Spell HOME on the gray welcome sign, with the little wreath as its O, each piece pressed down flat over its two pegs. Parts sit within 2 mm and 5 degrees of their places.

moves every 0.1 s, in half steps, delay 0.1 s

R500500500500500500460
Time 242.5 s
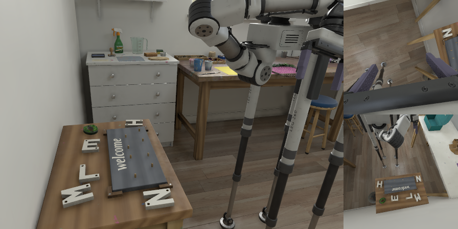C522 R598539406479592468405473485110e524502445

R483504502500506500460
R457510506499514498460
R424516511497522497500
R401520515495530497472e436538567
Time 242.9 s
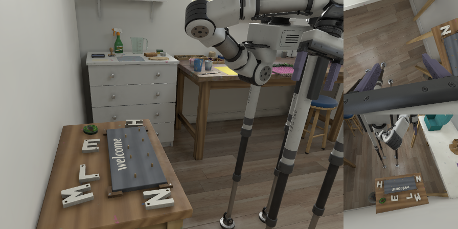C522 R590541408477592469404474493081e519505450

R388522515495538497500e435542578
R386522515495540497500e442534591
R386520515493542498500e453512613
R384520517493542498500e463510615
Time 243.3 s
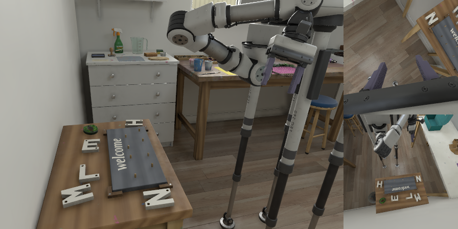C522 R567545411472592472405477520067e507511469

R385520518492542499500e469520604
R387520520492544499500e480512608
R387520522492544499500e494500612
R386518525492544499500
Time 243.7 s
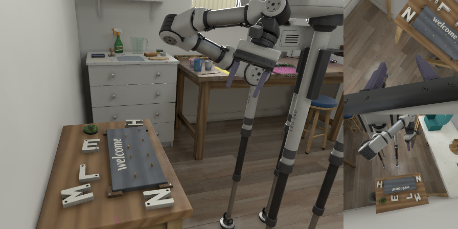C522 R544550415465591476415480549067e502514491

R386518528493546501500
R386520528491546502500
R388518530491548502500
R389518534490548504500e503522558
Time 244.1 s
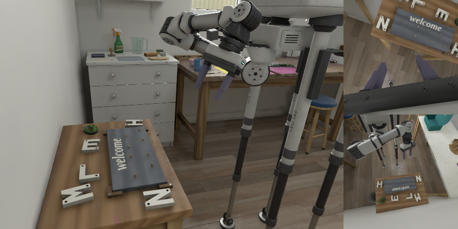C522 R521554420458589484435483575067e502517507

R388518537491548505500e505520551
R388520537492548507500e506516546
R390518538494550505500e507510539
R391518540492550507500e506510532
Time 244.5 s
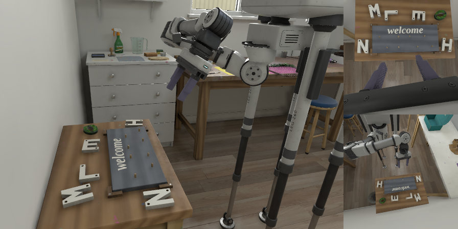C522 R499557428451587495465486593067e503521517

R392520541492552507500
R394520543494552508500
R394520546494552508500e510484515
R394520546495550510500e512472508
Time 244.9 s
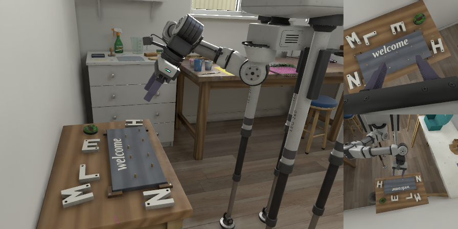C522 R477562437448585509501490599067e505521521

R395520547495552510500
R396522546496552511500
R398526547498550510500
R401528547498550510500
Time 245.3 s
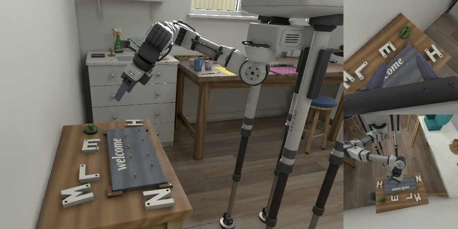C522 R456567447449582526537493593067e504520520

R403534548498548510500
R405540546499548511500
R411550544501546510500
R417558541502544509500
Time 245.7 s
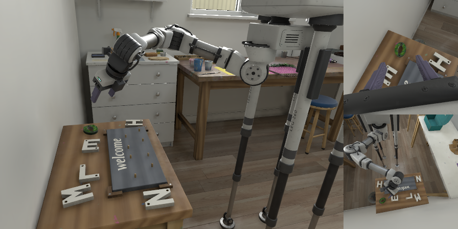C522 R437575457455579542566497575067e501526514

R430572538501540507500
R448586532501536507500
R470584521501526507500
R491568508501514504500
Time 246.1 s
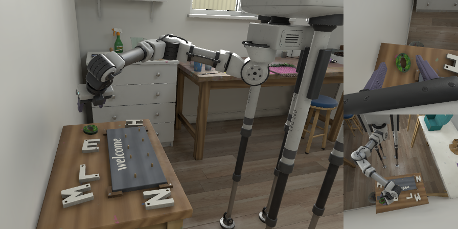C522 R426588464464577553582499557067e498533508

R501542502
hold
hold
hold
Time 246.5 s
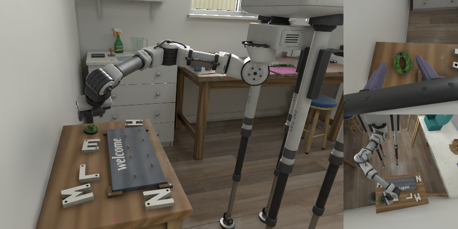C522 R426596465464576554584500555067e497538507

hold
R500502500
R495516507
R489532515500498500500
R483550520500496500500
R485558519500494500500
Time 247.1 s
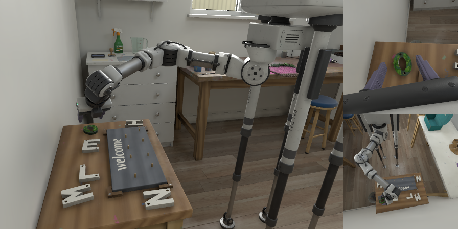C522 R424600466464576554583500555067e497541508

R491552511
R497536503
R499518498
R500506500
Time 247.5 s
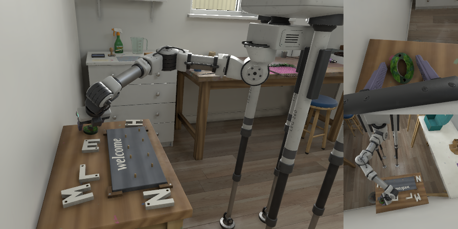C522 R423609468463576553582500557067e497545508

hold
R500500500500500500460
R500500500500500500460
R500500500500500500460
hold
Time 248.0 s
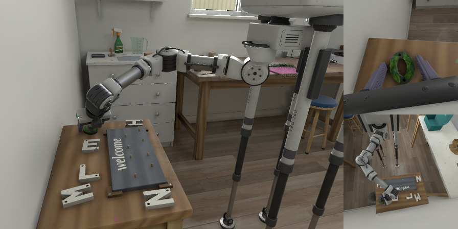C522 R423610468463576553582500557063e497545508

R500500500500500500460
R500500500500500500490
R500500500500500500490
R500500500500500500490
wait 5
R502476499500498500500
R505452496500494500500
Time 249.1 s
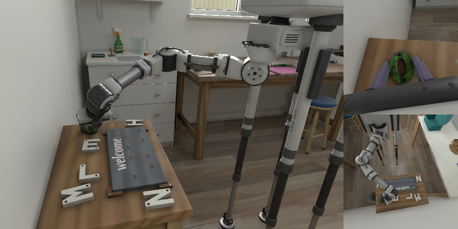C522 R423609468463576553582500557053e497545509

R518434481500484500500
R535440464500472500500
R547458451502464499500
R553478445502460499500
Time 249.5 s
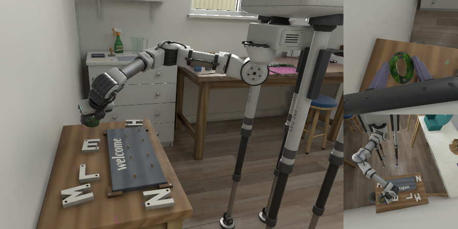C522 R426599465457576549575500566053e498538512

R556494446500460500500
R554498447500460500500
R552500447500462500500
R552500447500462500500
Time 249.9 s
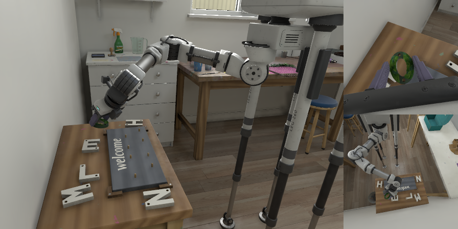C522 R439596453444576534551500586053e500534517

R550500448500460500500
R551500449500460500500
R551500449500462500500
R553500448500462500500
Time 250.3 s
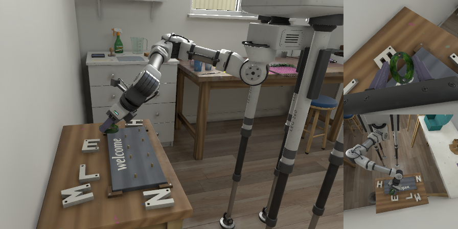C522 R449596442437576517526500597053e501532519

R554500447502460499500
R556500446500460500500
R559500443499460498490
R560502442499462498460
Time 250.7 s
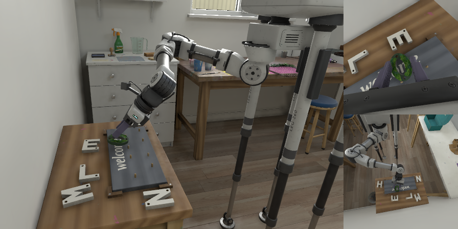C522 R460596431434576499499500600043e501532520

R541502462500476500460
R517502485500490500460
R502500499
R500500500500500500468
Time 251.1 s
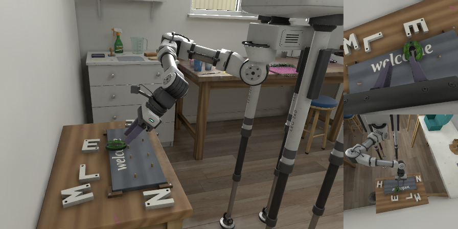C522 R467596425436576490484500599025e501532519

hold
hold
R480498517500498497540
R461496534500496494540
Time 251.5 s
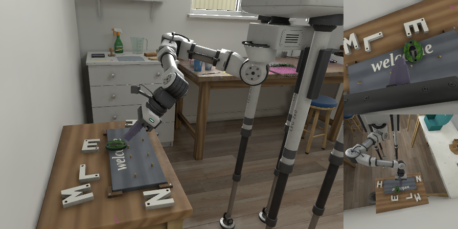C522 R467596425436576490484500599000e501532520

R450496544500498494540
R457500535500498494540
R473500521500500497540
R489500509500500500540
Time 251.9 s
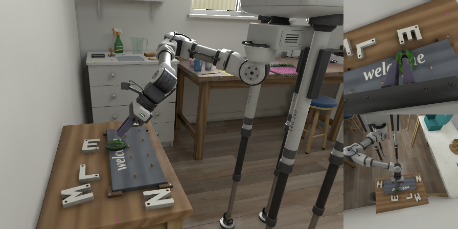C522 R458595432439578489482500598025e504532527

R498500501500500500535
R500500500
R500500500500500500500
hold
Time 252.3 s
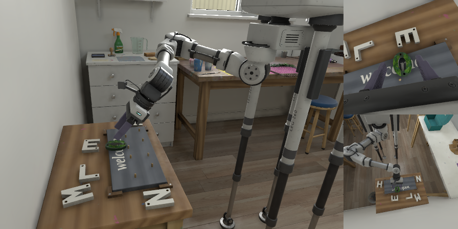C522 R457595433439579489482500598067e504532527

hold
hold
R489524496
R479546494
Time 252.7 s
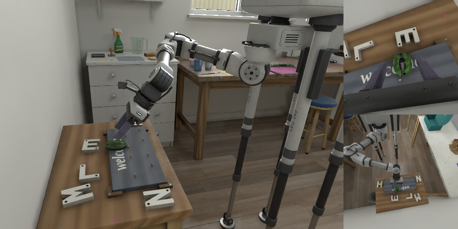C522 R457596433439578489482500598067e504532527

R482556495
R493546498
R500528500
hold
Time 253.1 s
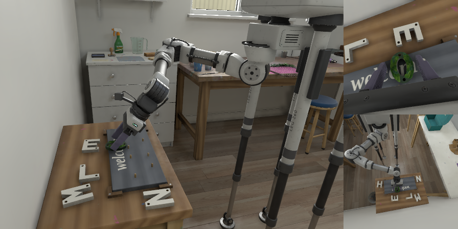C522 R455606432439578489482500598067e502539525

hold
R500500500501500502460
R500500500501500502460
R500500500500500500460
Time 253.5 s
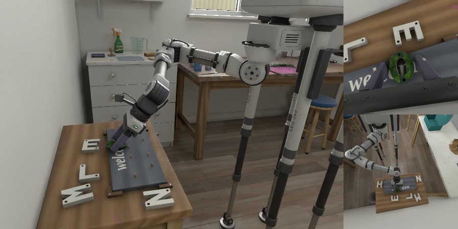C522 R455606432438578489482499598063e502539525

R500498500500500500460
R500500500500500500490
R500500500500500500490
R500500500500500500490
hold
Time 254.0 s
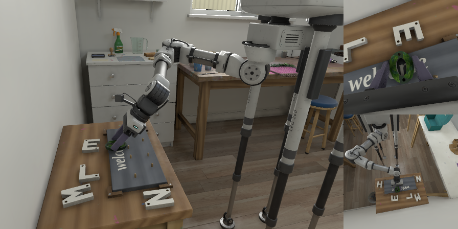C522 R455606432438578489482499598053e502539525

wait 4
R500480500
R504458499
R521442487500496500500e506460498
R539442471500492500500
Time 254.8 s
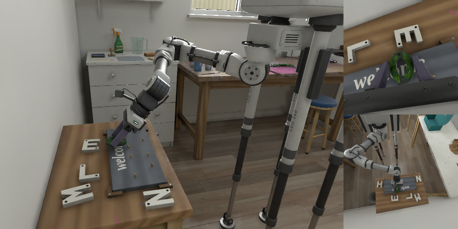C522 R456599431439578489481500598053e503535525

R561462454500488500500
R576490447500488500500
R577512445500488500500
R565520453500492500500
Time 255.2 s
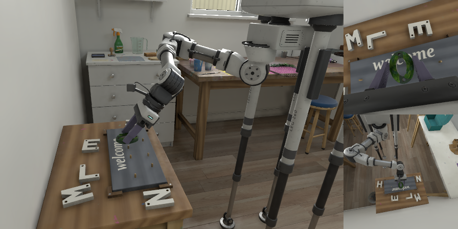C522 R470595421439578484474499596053e501532519

R543524467
R525522483499498498500
R510516494
hold
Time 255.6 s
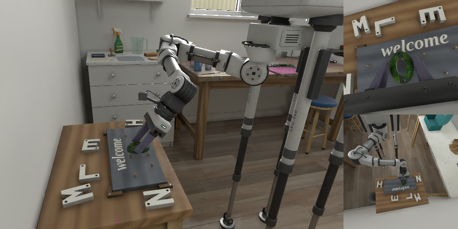C522 R476599417440578482471500596053e499534515

hold
hold
R498502501
R500506503
R501510502
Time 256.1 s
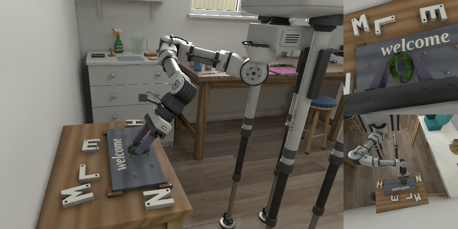C522 R476600417440578482471500596053e499535515

R503512503500502500500
R501512502
R500510500
R500510500
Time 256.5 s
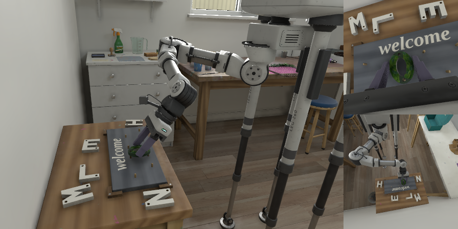C522 R476602417440578483472500596053e499536515

R500510500
R500510500
R500510500
R500512500
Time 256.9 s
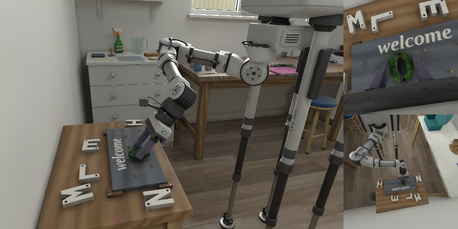C522 R476604417440578483472500596053e499537514

R500514500
R500514500
R500514500
R500514500
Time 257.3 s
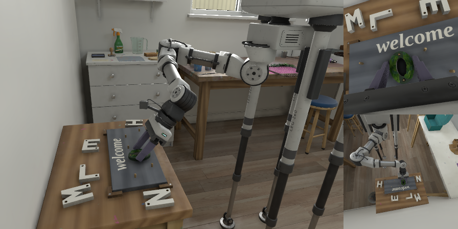C522 R477606417440578482472500596053e498538514

R500512500e499500496
R500514500e499500496
hold
hold
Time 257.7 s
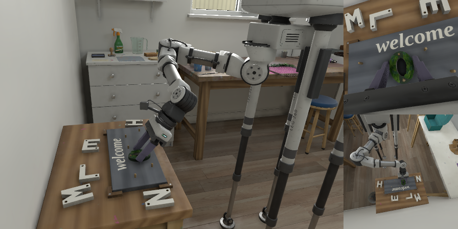C522 R477606417439577482472500596053e498538514

hold
R500506500502500499510
R500500500502500499514
R500498500
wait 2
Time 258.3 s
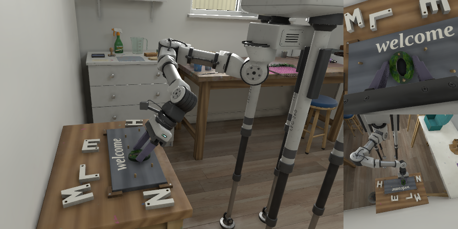C522 R477606417439578483472500596060e498537514

hold
hold
R498472507
R496450520
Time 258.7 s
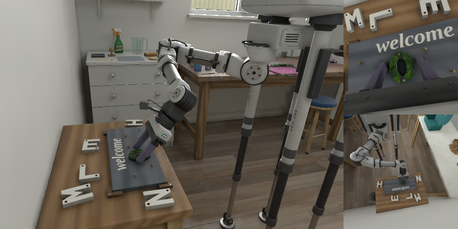C522 R476605418440578483472500596067e499536514

R491450556499504498500
R484470594500508497500
R480486616500510497500e551480607
R478496620502510499500e558482606
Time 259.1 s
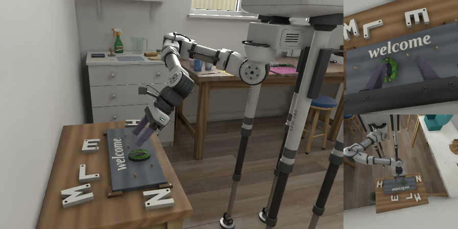C522 R474597434440579485476500597067e506531530

R480500619502510499500e563488599
R478502620500512497500e569494597
R478502620500512497500e575494591
R480504619500510497500e580494585
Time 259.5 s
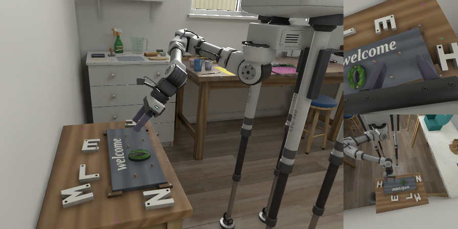C522 R469597458440579490484500599067e519530550

R480502619502510499500
R481504615502508499500
R483510592500506500500
R487516564
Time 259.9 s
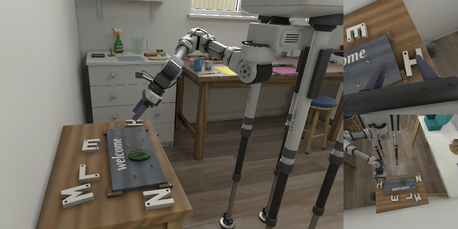C522 R466598480440580493489500599067e535529564

R494512532500502500500
R498504513
hold
hold
hold
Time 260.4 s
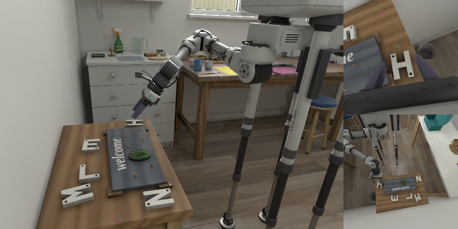C522 R465600484440580494490500600067e538530567

R492524497
R486546493e475524487
R489554494502500499500
R496542498
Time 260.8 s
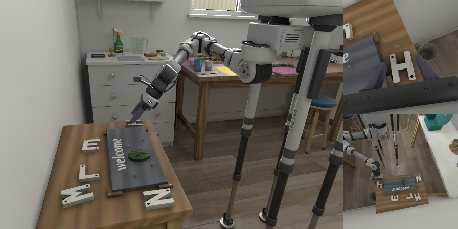C522 R463607483441580494490500600067e535534565

R500524500
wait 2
R500500500500500500460
R500500500500500500460
R500500500500500500460
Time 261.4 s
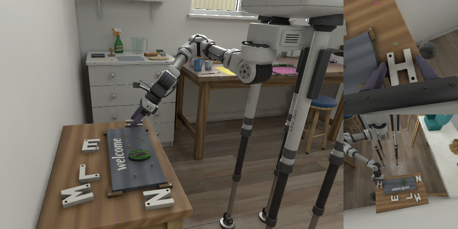C522 R463610483441580494490500600067e534536565

hold
R500498500500500500460
R500500500500500500490
R500500500500500500490
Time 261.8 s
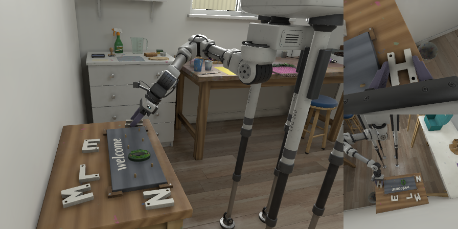C522 R463610483441580494490500600053e534536565

R500500500500500500490
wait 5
R500478500
R502454496
R507436472500498500500
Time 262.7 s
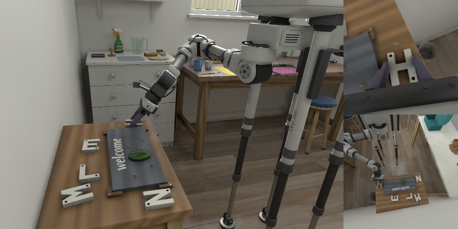C522 R463607483441580494490500600053e535534565

R514438440500496500500
R518458412500494500500e448472453
R522482398500494500500e432486437
R524496391500494500500e424498428
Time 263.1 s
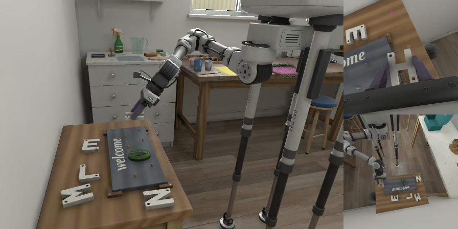C522 R465597473441580493488500599053e530529560

R526502390500492500500e426506424
R526502390500492500500e429506419
R526504390498492501500e434506409
R524502388498492501500
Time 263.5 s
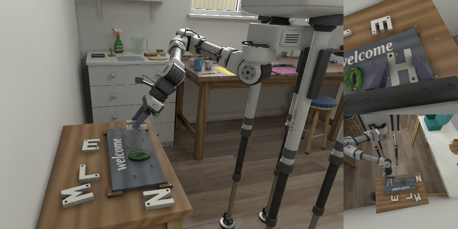C522 R471597449441580490482499598053e511529540

R526502390500492500500
R526500390500492500500
R526502390500492500500
R524502391499492498500
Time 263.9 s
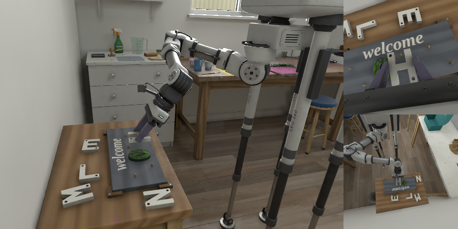C522 R476597426441580487477499597053e501531519

R525504393499494498500
R522506398498494501500
R521512409e486508408
R514516437
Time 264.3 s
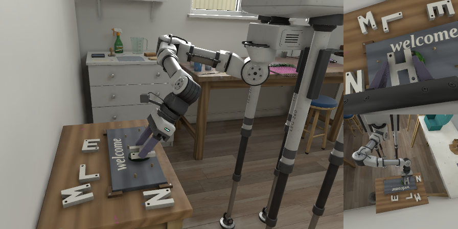C522 R480598405442580484473500596053e497534499

R508520464500498500500
R502514485
hold
hold
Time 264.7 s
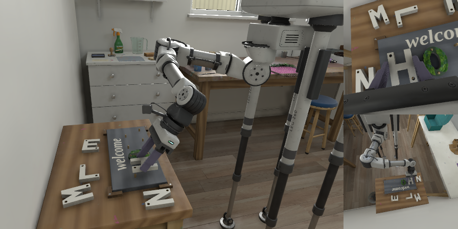C522 R482602398442580484472499596053e496535494

hold
R500502503
R500504503
R501508502500502500500
R500510500
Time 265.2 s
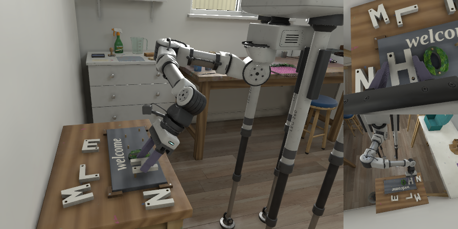C522 R482602398442580483472500596053e496536494

R500512500
R500512500
R500512500
R500512500
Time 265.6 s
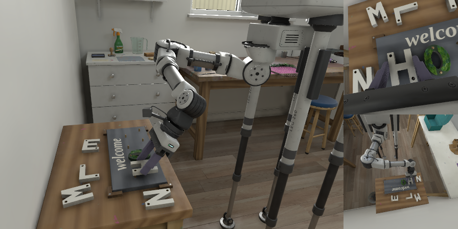C522 R482604398442580484473500596053e496537493

R500516500
R500518500
R501522502
R501522502
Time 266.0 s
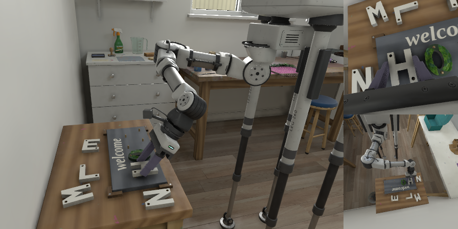C522 R482605398441579484473500596053e496538493

R500520503
hold
hold
R500506500500500497510
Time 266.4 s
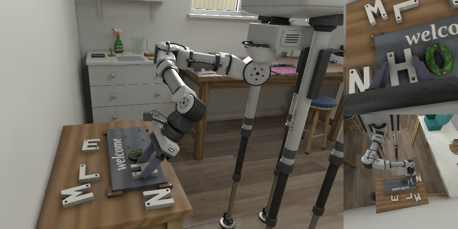C522 R482607398441579483472500596053e496538493

R500502500500500497514
R500500500
hold
R500500503
hold
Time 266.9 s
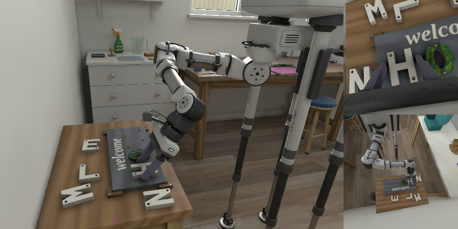C522 R482607398442580484472500596067e496538493

hold
hold
R493474495
R482450489500498500500
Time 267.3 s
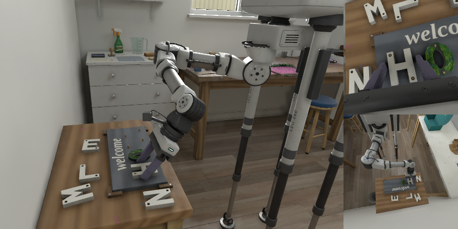C522 R482607398442580484472500596067e496538493

R450448470500492503500
R418468452498486507500
R399486440497484508500
R396496437497482508500e499508472
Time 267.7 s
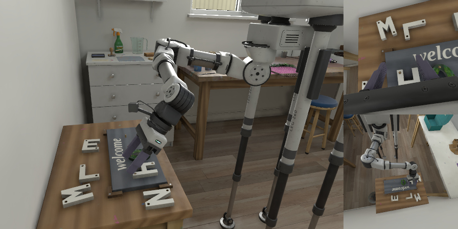C522 R468598390441578479465500594067e496536491

R396500437497482508500
R401502438497484508500
R420510451497488505500
R443514465
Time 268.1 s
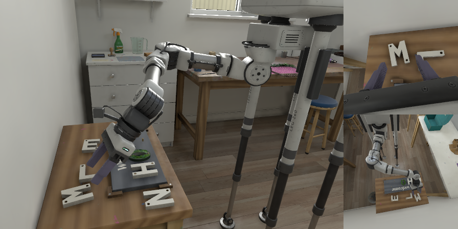C522 R449599378441575471456499590067e496539483

R471512483
R491506492
hold
hold
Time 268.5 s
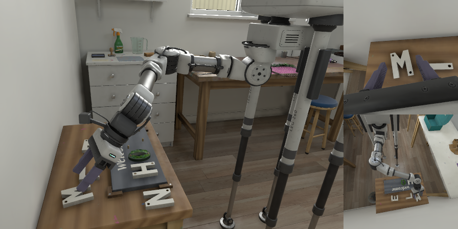C522 R445600376440575470455500589067e496541481

hold
R489520491498498501500
R481540485
R482552486
R492546494
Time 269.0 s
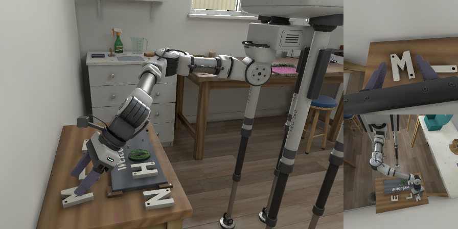C522 R442605374440574469454500589067e496546478

R497526500
hold
hold
R500500500500500500460
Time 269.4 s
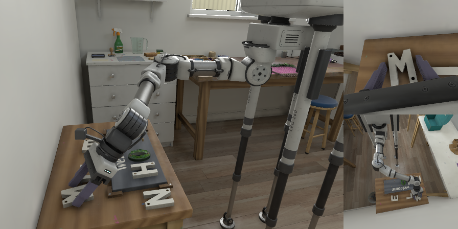C522 R442610374440574469454500589067e496548478

R500500500500500500460
R500500500500500500460
R500500500500500500460
R500500500500500500490
R500500500500500500490
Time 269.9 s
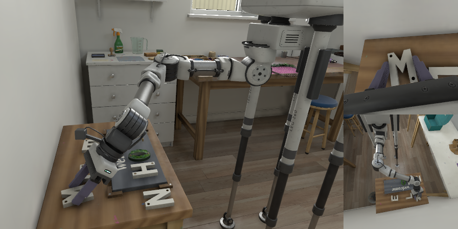C522 R442610374440574469454500589053e496548478

R500500500500500500490
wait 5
R501476502
R502450506
R514432531498504501500
R529438560500506500500
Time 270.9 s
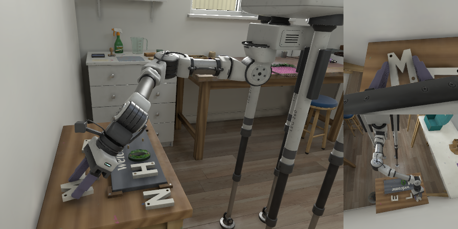C522 R443602376440574469455500589053e496543481

R540460588500508500500e499456581
R546482601500510500500
R550500608502510499500
R548504609502510499500
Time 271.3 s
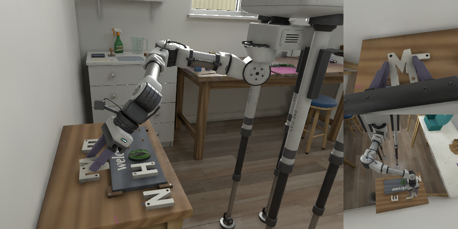C522 R452596395438573473460500592053e496536499

R549504611502510499500
R549504611500512500500
R551504610500512500500e527482588
R550504608500510497500e533482586
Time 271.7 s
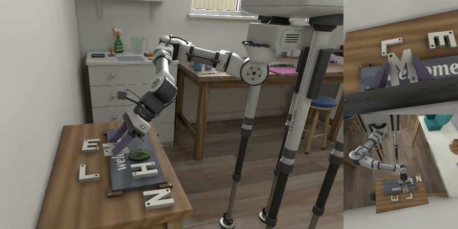C522 R462597416436573477467500594053e500533518

R547508602502508499500e536486586
R542514593502506499500e536496580
R530520567e527502558
R517522541500504500500e515508532
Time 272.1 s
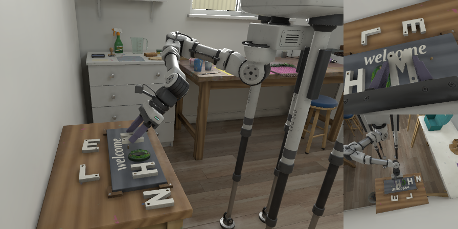C522 R470599434435574480471500596053e507532533

R509516516500502500500
hold
R500500500
hold
hold
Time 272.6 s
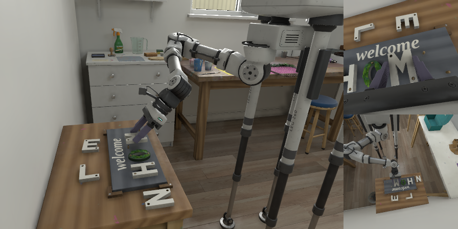C522 R471601437435574481472500596053e508533535

R500502500
R498506501
R498510501
R500512500
R500512500
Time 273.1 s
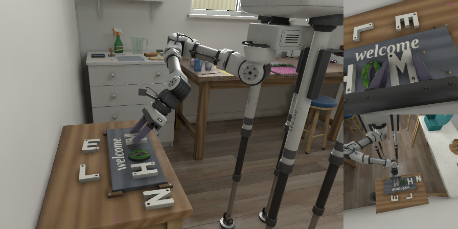C522 R471602437435574481472500596053e507534535

R500512500
R500512500
R500512500
R500516500
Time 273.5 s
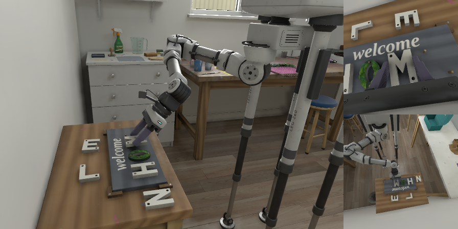C522 R471604437435574481472500596053e507535534

R500520500
R500522500
R498520501
R498518501
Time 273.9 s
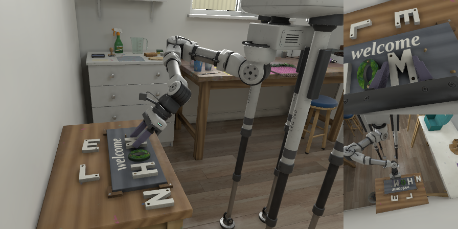C522 R471606436435573480472500596053e506537534

hold
hold
R500506500500502497510
R500500500500502497514
hold
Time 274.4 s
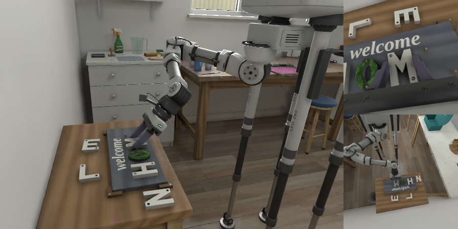C522 R471606436435573481472500596053e506537534

R498498501
hold
hold
hold
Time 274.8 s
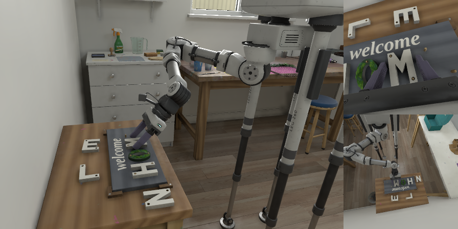C522 R471606437435574481472500596067e506537534

R500480500
R497462500500502500500e505470503
R487458501500514500500e497470481
R475466498500530500495
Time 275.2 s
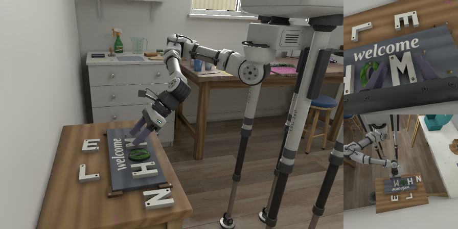C522 R470600437434574483476500597067e507533533

R460478497499546498500
R449484500500556497500
R448490501502562499500
R450494501500564500500
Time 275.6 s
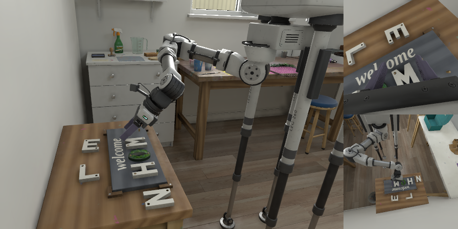C522 R460597437434575508512500599062e501533520

R455498500500566500500
R456500501499566498500
R457500500499566498500e486498414
R459502499499566498500e493472405
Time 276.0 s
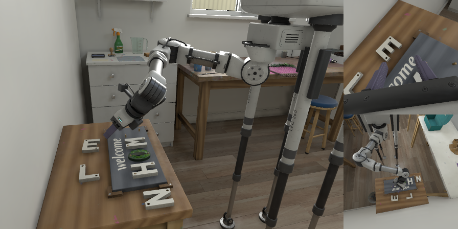C522 R451597437445575536555500583062e497536503

R458500497500564500500e499468405
R458500497500564500500e502480402
R456502496499564498500e505494400
R454500493499562498500e509508399
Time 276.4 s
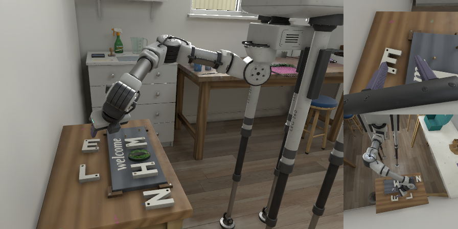C522 R443597436467575557586499550062e497532483

R454500493498554501500
R458504494498544501500
R465512496498528501500
R470514497500514500500
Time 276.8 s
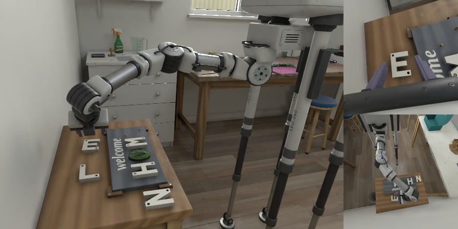C522 R435598435487576564598500521062e499539466

hold
R492504499
hold
R498500501
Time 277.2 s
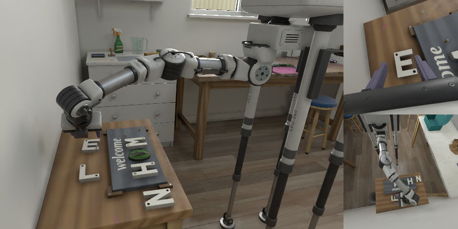C522 R432599435488576564598500519062e500541462

hold
R499512508
R500532521
R500548524
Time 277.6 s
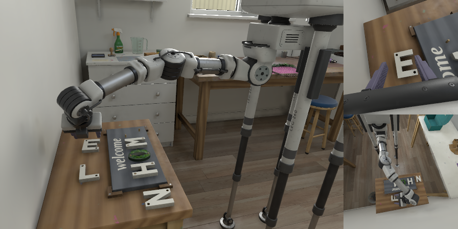C522 R432602436488576564598500519062e499542465

R500550516
R501538504
R500518500
hold
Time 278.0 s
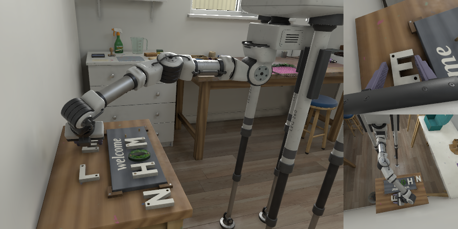C522 R433610438488576564598500519062e499545466

hold
R500500500500500500460
R500500500500500500460
R500500500500500500460
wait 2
R500500500500500500460
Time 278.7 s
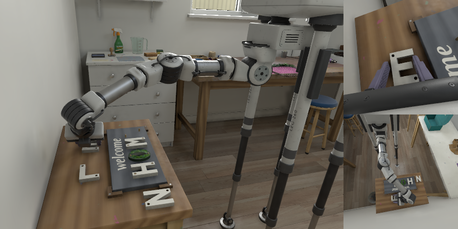C522 R432610438488576564598500519046e499545466

R500500500500500500490
R500500500500500500490
R500500500500500500490
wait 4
R500480500
R500462500500498500500
R503450503498484501500
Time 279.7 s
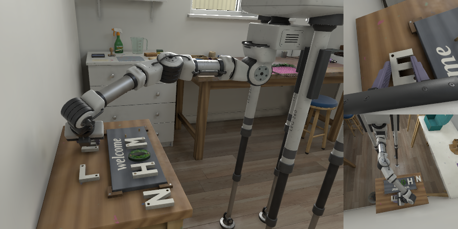C522 R432606438487576564598500520045e499543467

R508454506500470500500
R518458514500454500500
R530468519500444500500
R538480525500436500500
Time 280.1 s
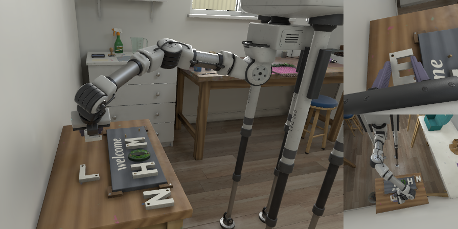C522 R436598441469576557588501547045e497531483

R542490524502434499500
R542498524502434499500
R543502521502434499500e517482607
R541502520500434500500e521498615
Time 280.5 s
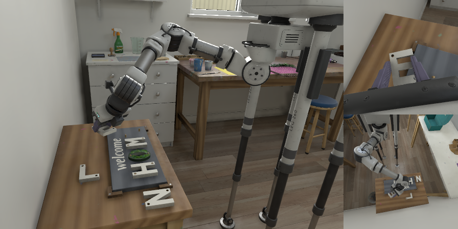C522 R444596445447576538558500582045e500521504

R543504518500434500500e524516618
R544502520500434500500e534510614
R547502520500434500500
R550504520500434500500e551508612
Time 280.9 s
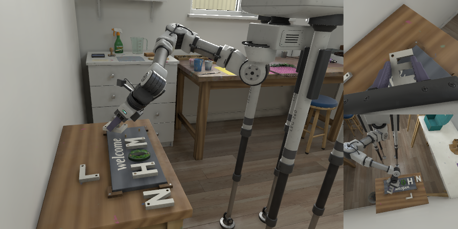C522 R453597449435576509515500599045e507522527

R551506522500438500500e555524611
R548510522500446500500e555524596
R541512520500458500500
R532516515500476500500
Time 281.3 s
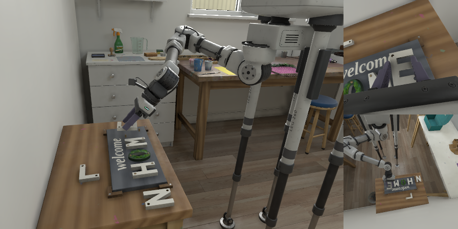C522 R463598453436575484477500597045e517526546

R521520511502490499500
R511514506
hold
hold
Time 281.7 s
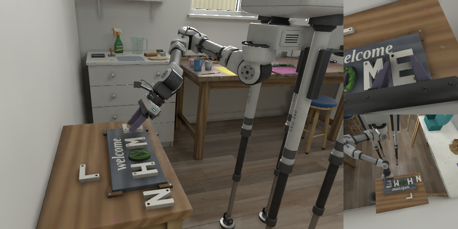C522 R466601455437576482472500596045e519527549

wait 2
R500502500499500498500
R500502500498498494500
R498502501496498490500
R498502501497498487500
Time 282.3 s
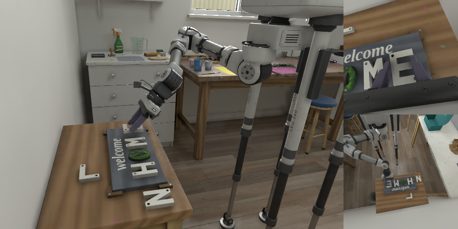C522 R466601455439577481472502596045e520527550

R498504501498498489500
R500508500
R500510500
R500512500
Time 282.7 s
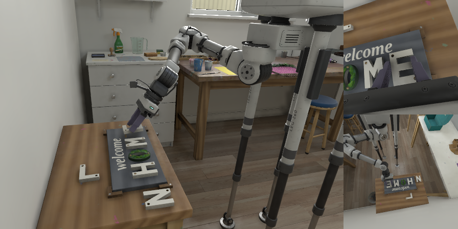C522 R466602455445581479471505595045e520527550

R500512500
R500512500
R501512502
R501516502
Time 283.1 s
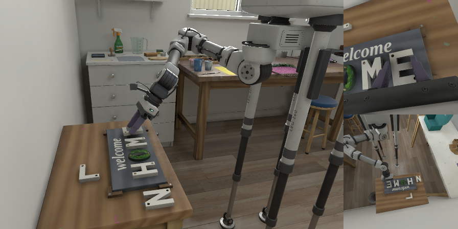C522 R465604455444580479471505596045e520529550

R501520502
R501524502
R501522502
hold
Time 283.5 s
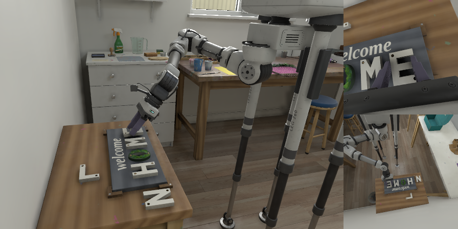C522 R466606455444580479471505595045e519530550

hold
R500504503499502498513
R500500503499502498518
hold
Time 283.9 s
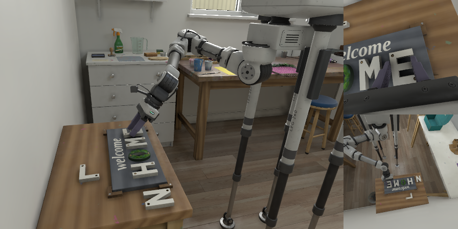C522 R466606455444580479471504596053e519530550

R500498500
hold
hold
hold
R500484500e504480499
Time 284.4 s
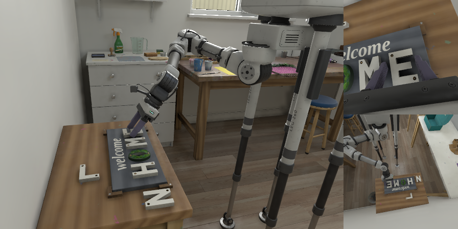C522 R466606455444580479471505596063e519530550

R500472500
R498476501
R495490504
hold
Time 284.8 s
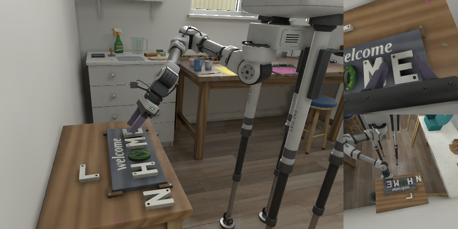C522 R465602455444580479471505596063e520526550

hold
hold
R500502500500500500460
hold
hold
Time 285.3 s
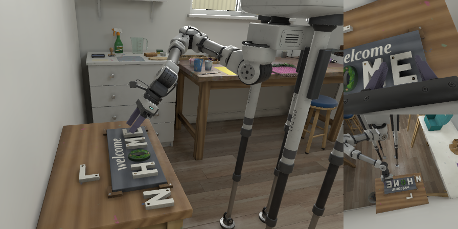C522 R465602456444580479471505596062e520526550

hold
hold
hold
hold
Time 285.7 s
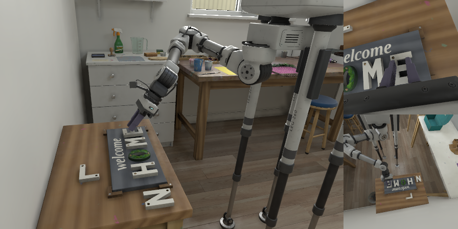C522 R465602456444580479471505596023e520526550

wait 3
R501502502
R501506502
R501510502
R500510500
R500510500
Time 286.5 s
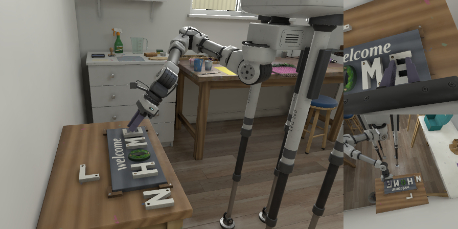C522 R465603456444580479471505596023e520527551

R500510500
R500512500
R500516500
R498518501
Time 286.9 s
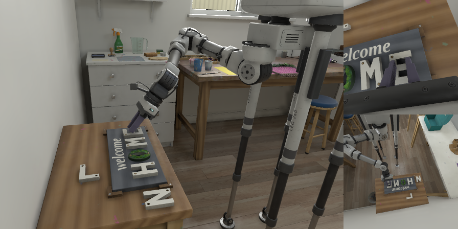C522 R465604456443580479471504596023e520528551

hold
hold
R496518498
hold
R496516498
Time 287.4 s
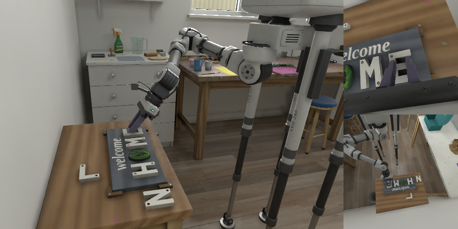C522 R466604456443580480471504596023e520528551

R496506498
R496496498
R496494498499498498500
hold
hold
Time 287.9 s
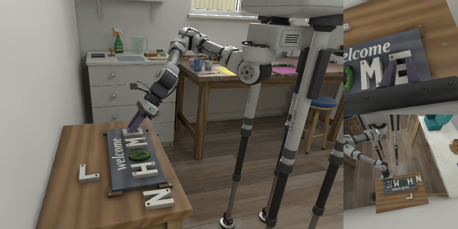C522 R465603456444580479471504596023e520528551

hold
hold
R500470500
R506438500
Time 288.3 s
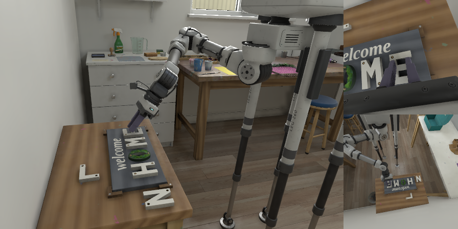C522 R465601456444580479471505595023e521527551

R525414507e531470520
R546412513500500500540e542478532
R554428516500500500540e540496537
R546452513500500500540e527512527
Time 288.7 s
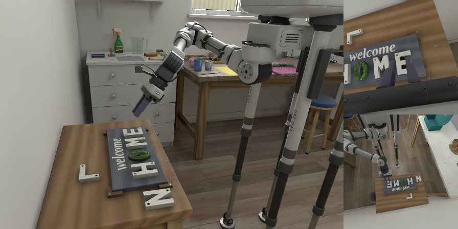C522 R472585458444580479471504596023e528521556

R528478507500500500540e512518516
R508494503500500500540
R500500500500500500540
R500502500500500500540
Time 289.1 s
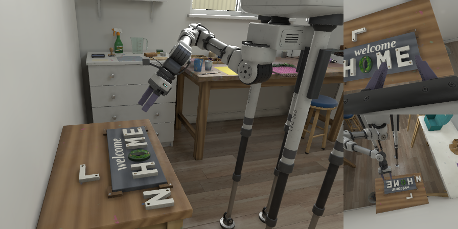C522 R476582459444580479471505596067e530524558

R500500500500500500540
R500500500500500500529
hold
hold
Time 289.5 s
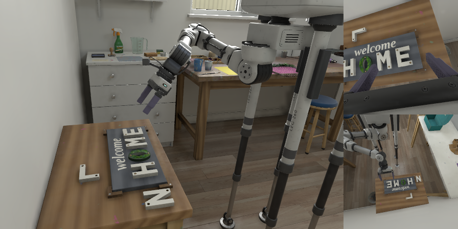C522 R476582459444580479471505596110e530524558

hold
hold
hold
hold
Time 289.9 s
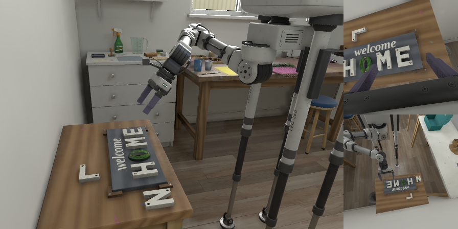C522 R476582459444580479471505596110e530524558

hold
hold
hold
hold
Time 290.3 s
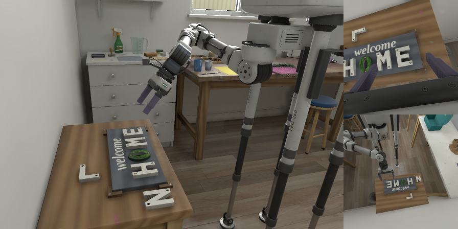C522 R476582459444580479471505596110e530524558

done
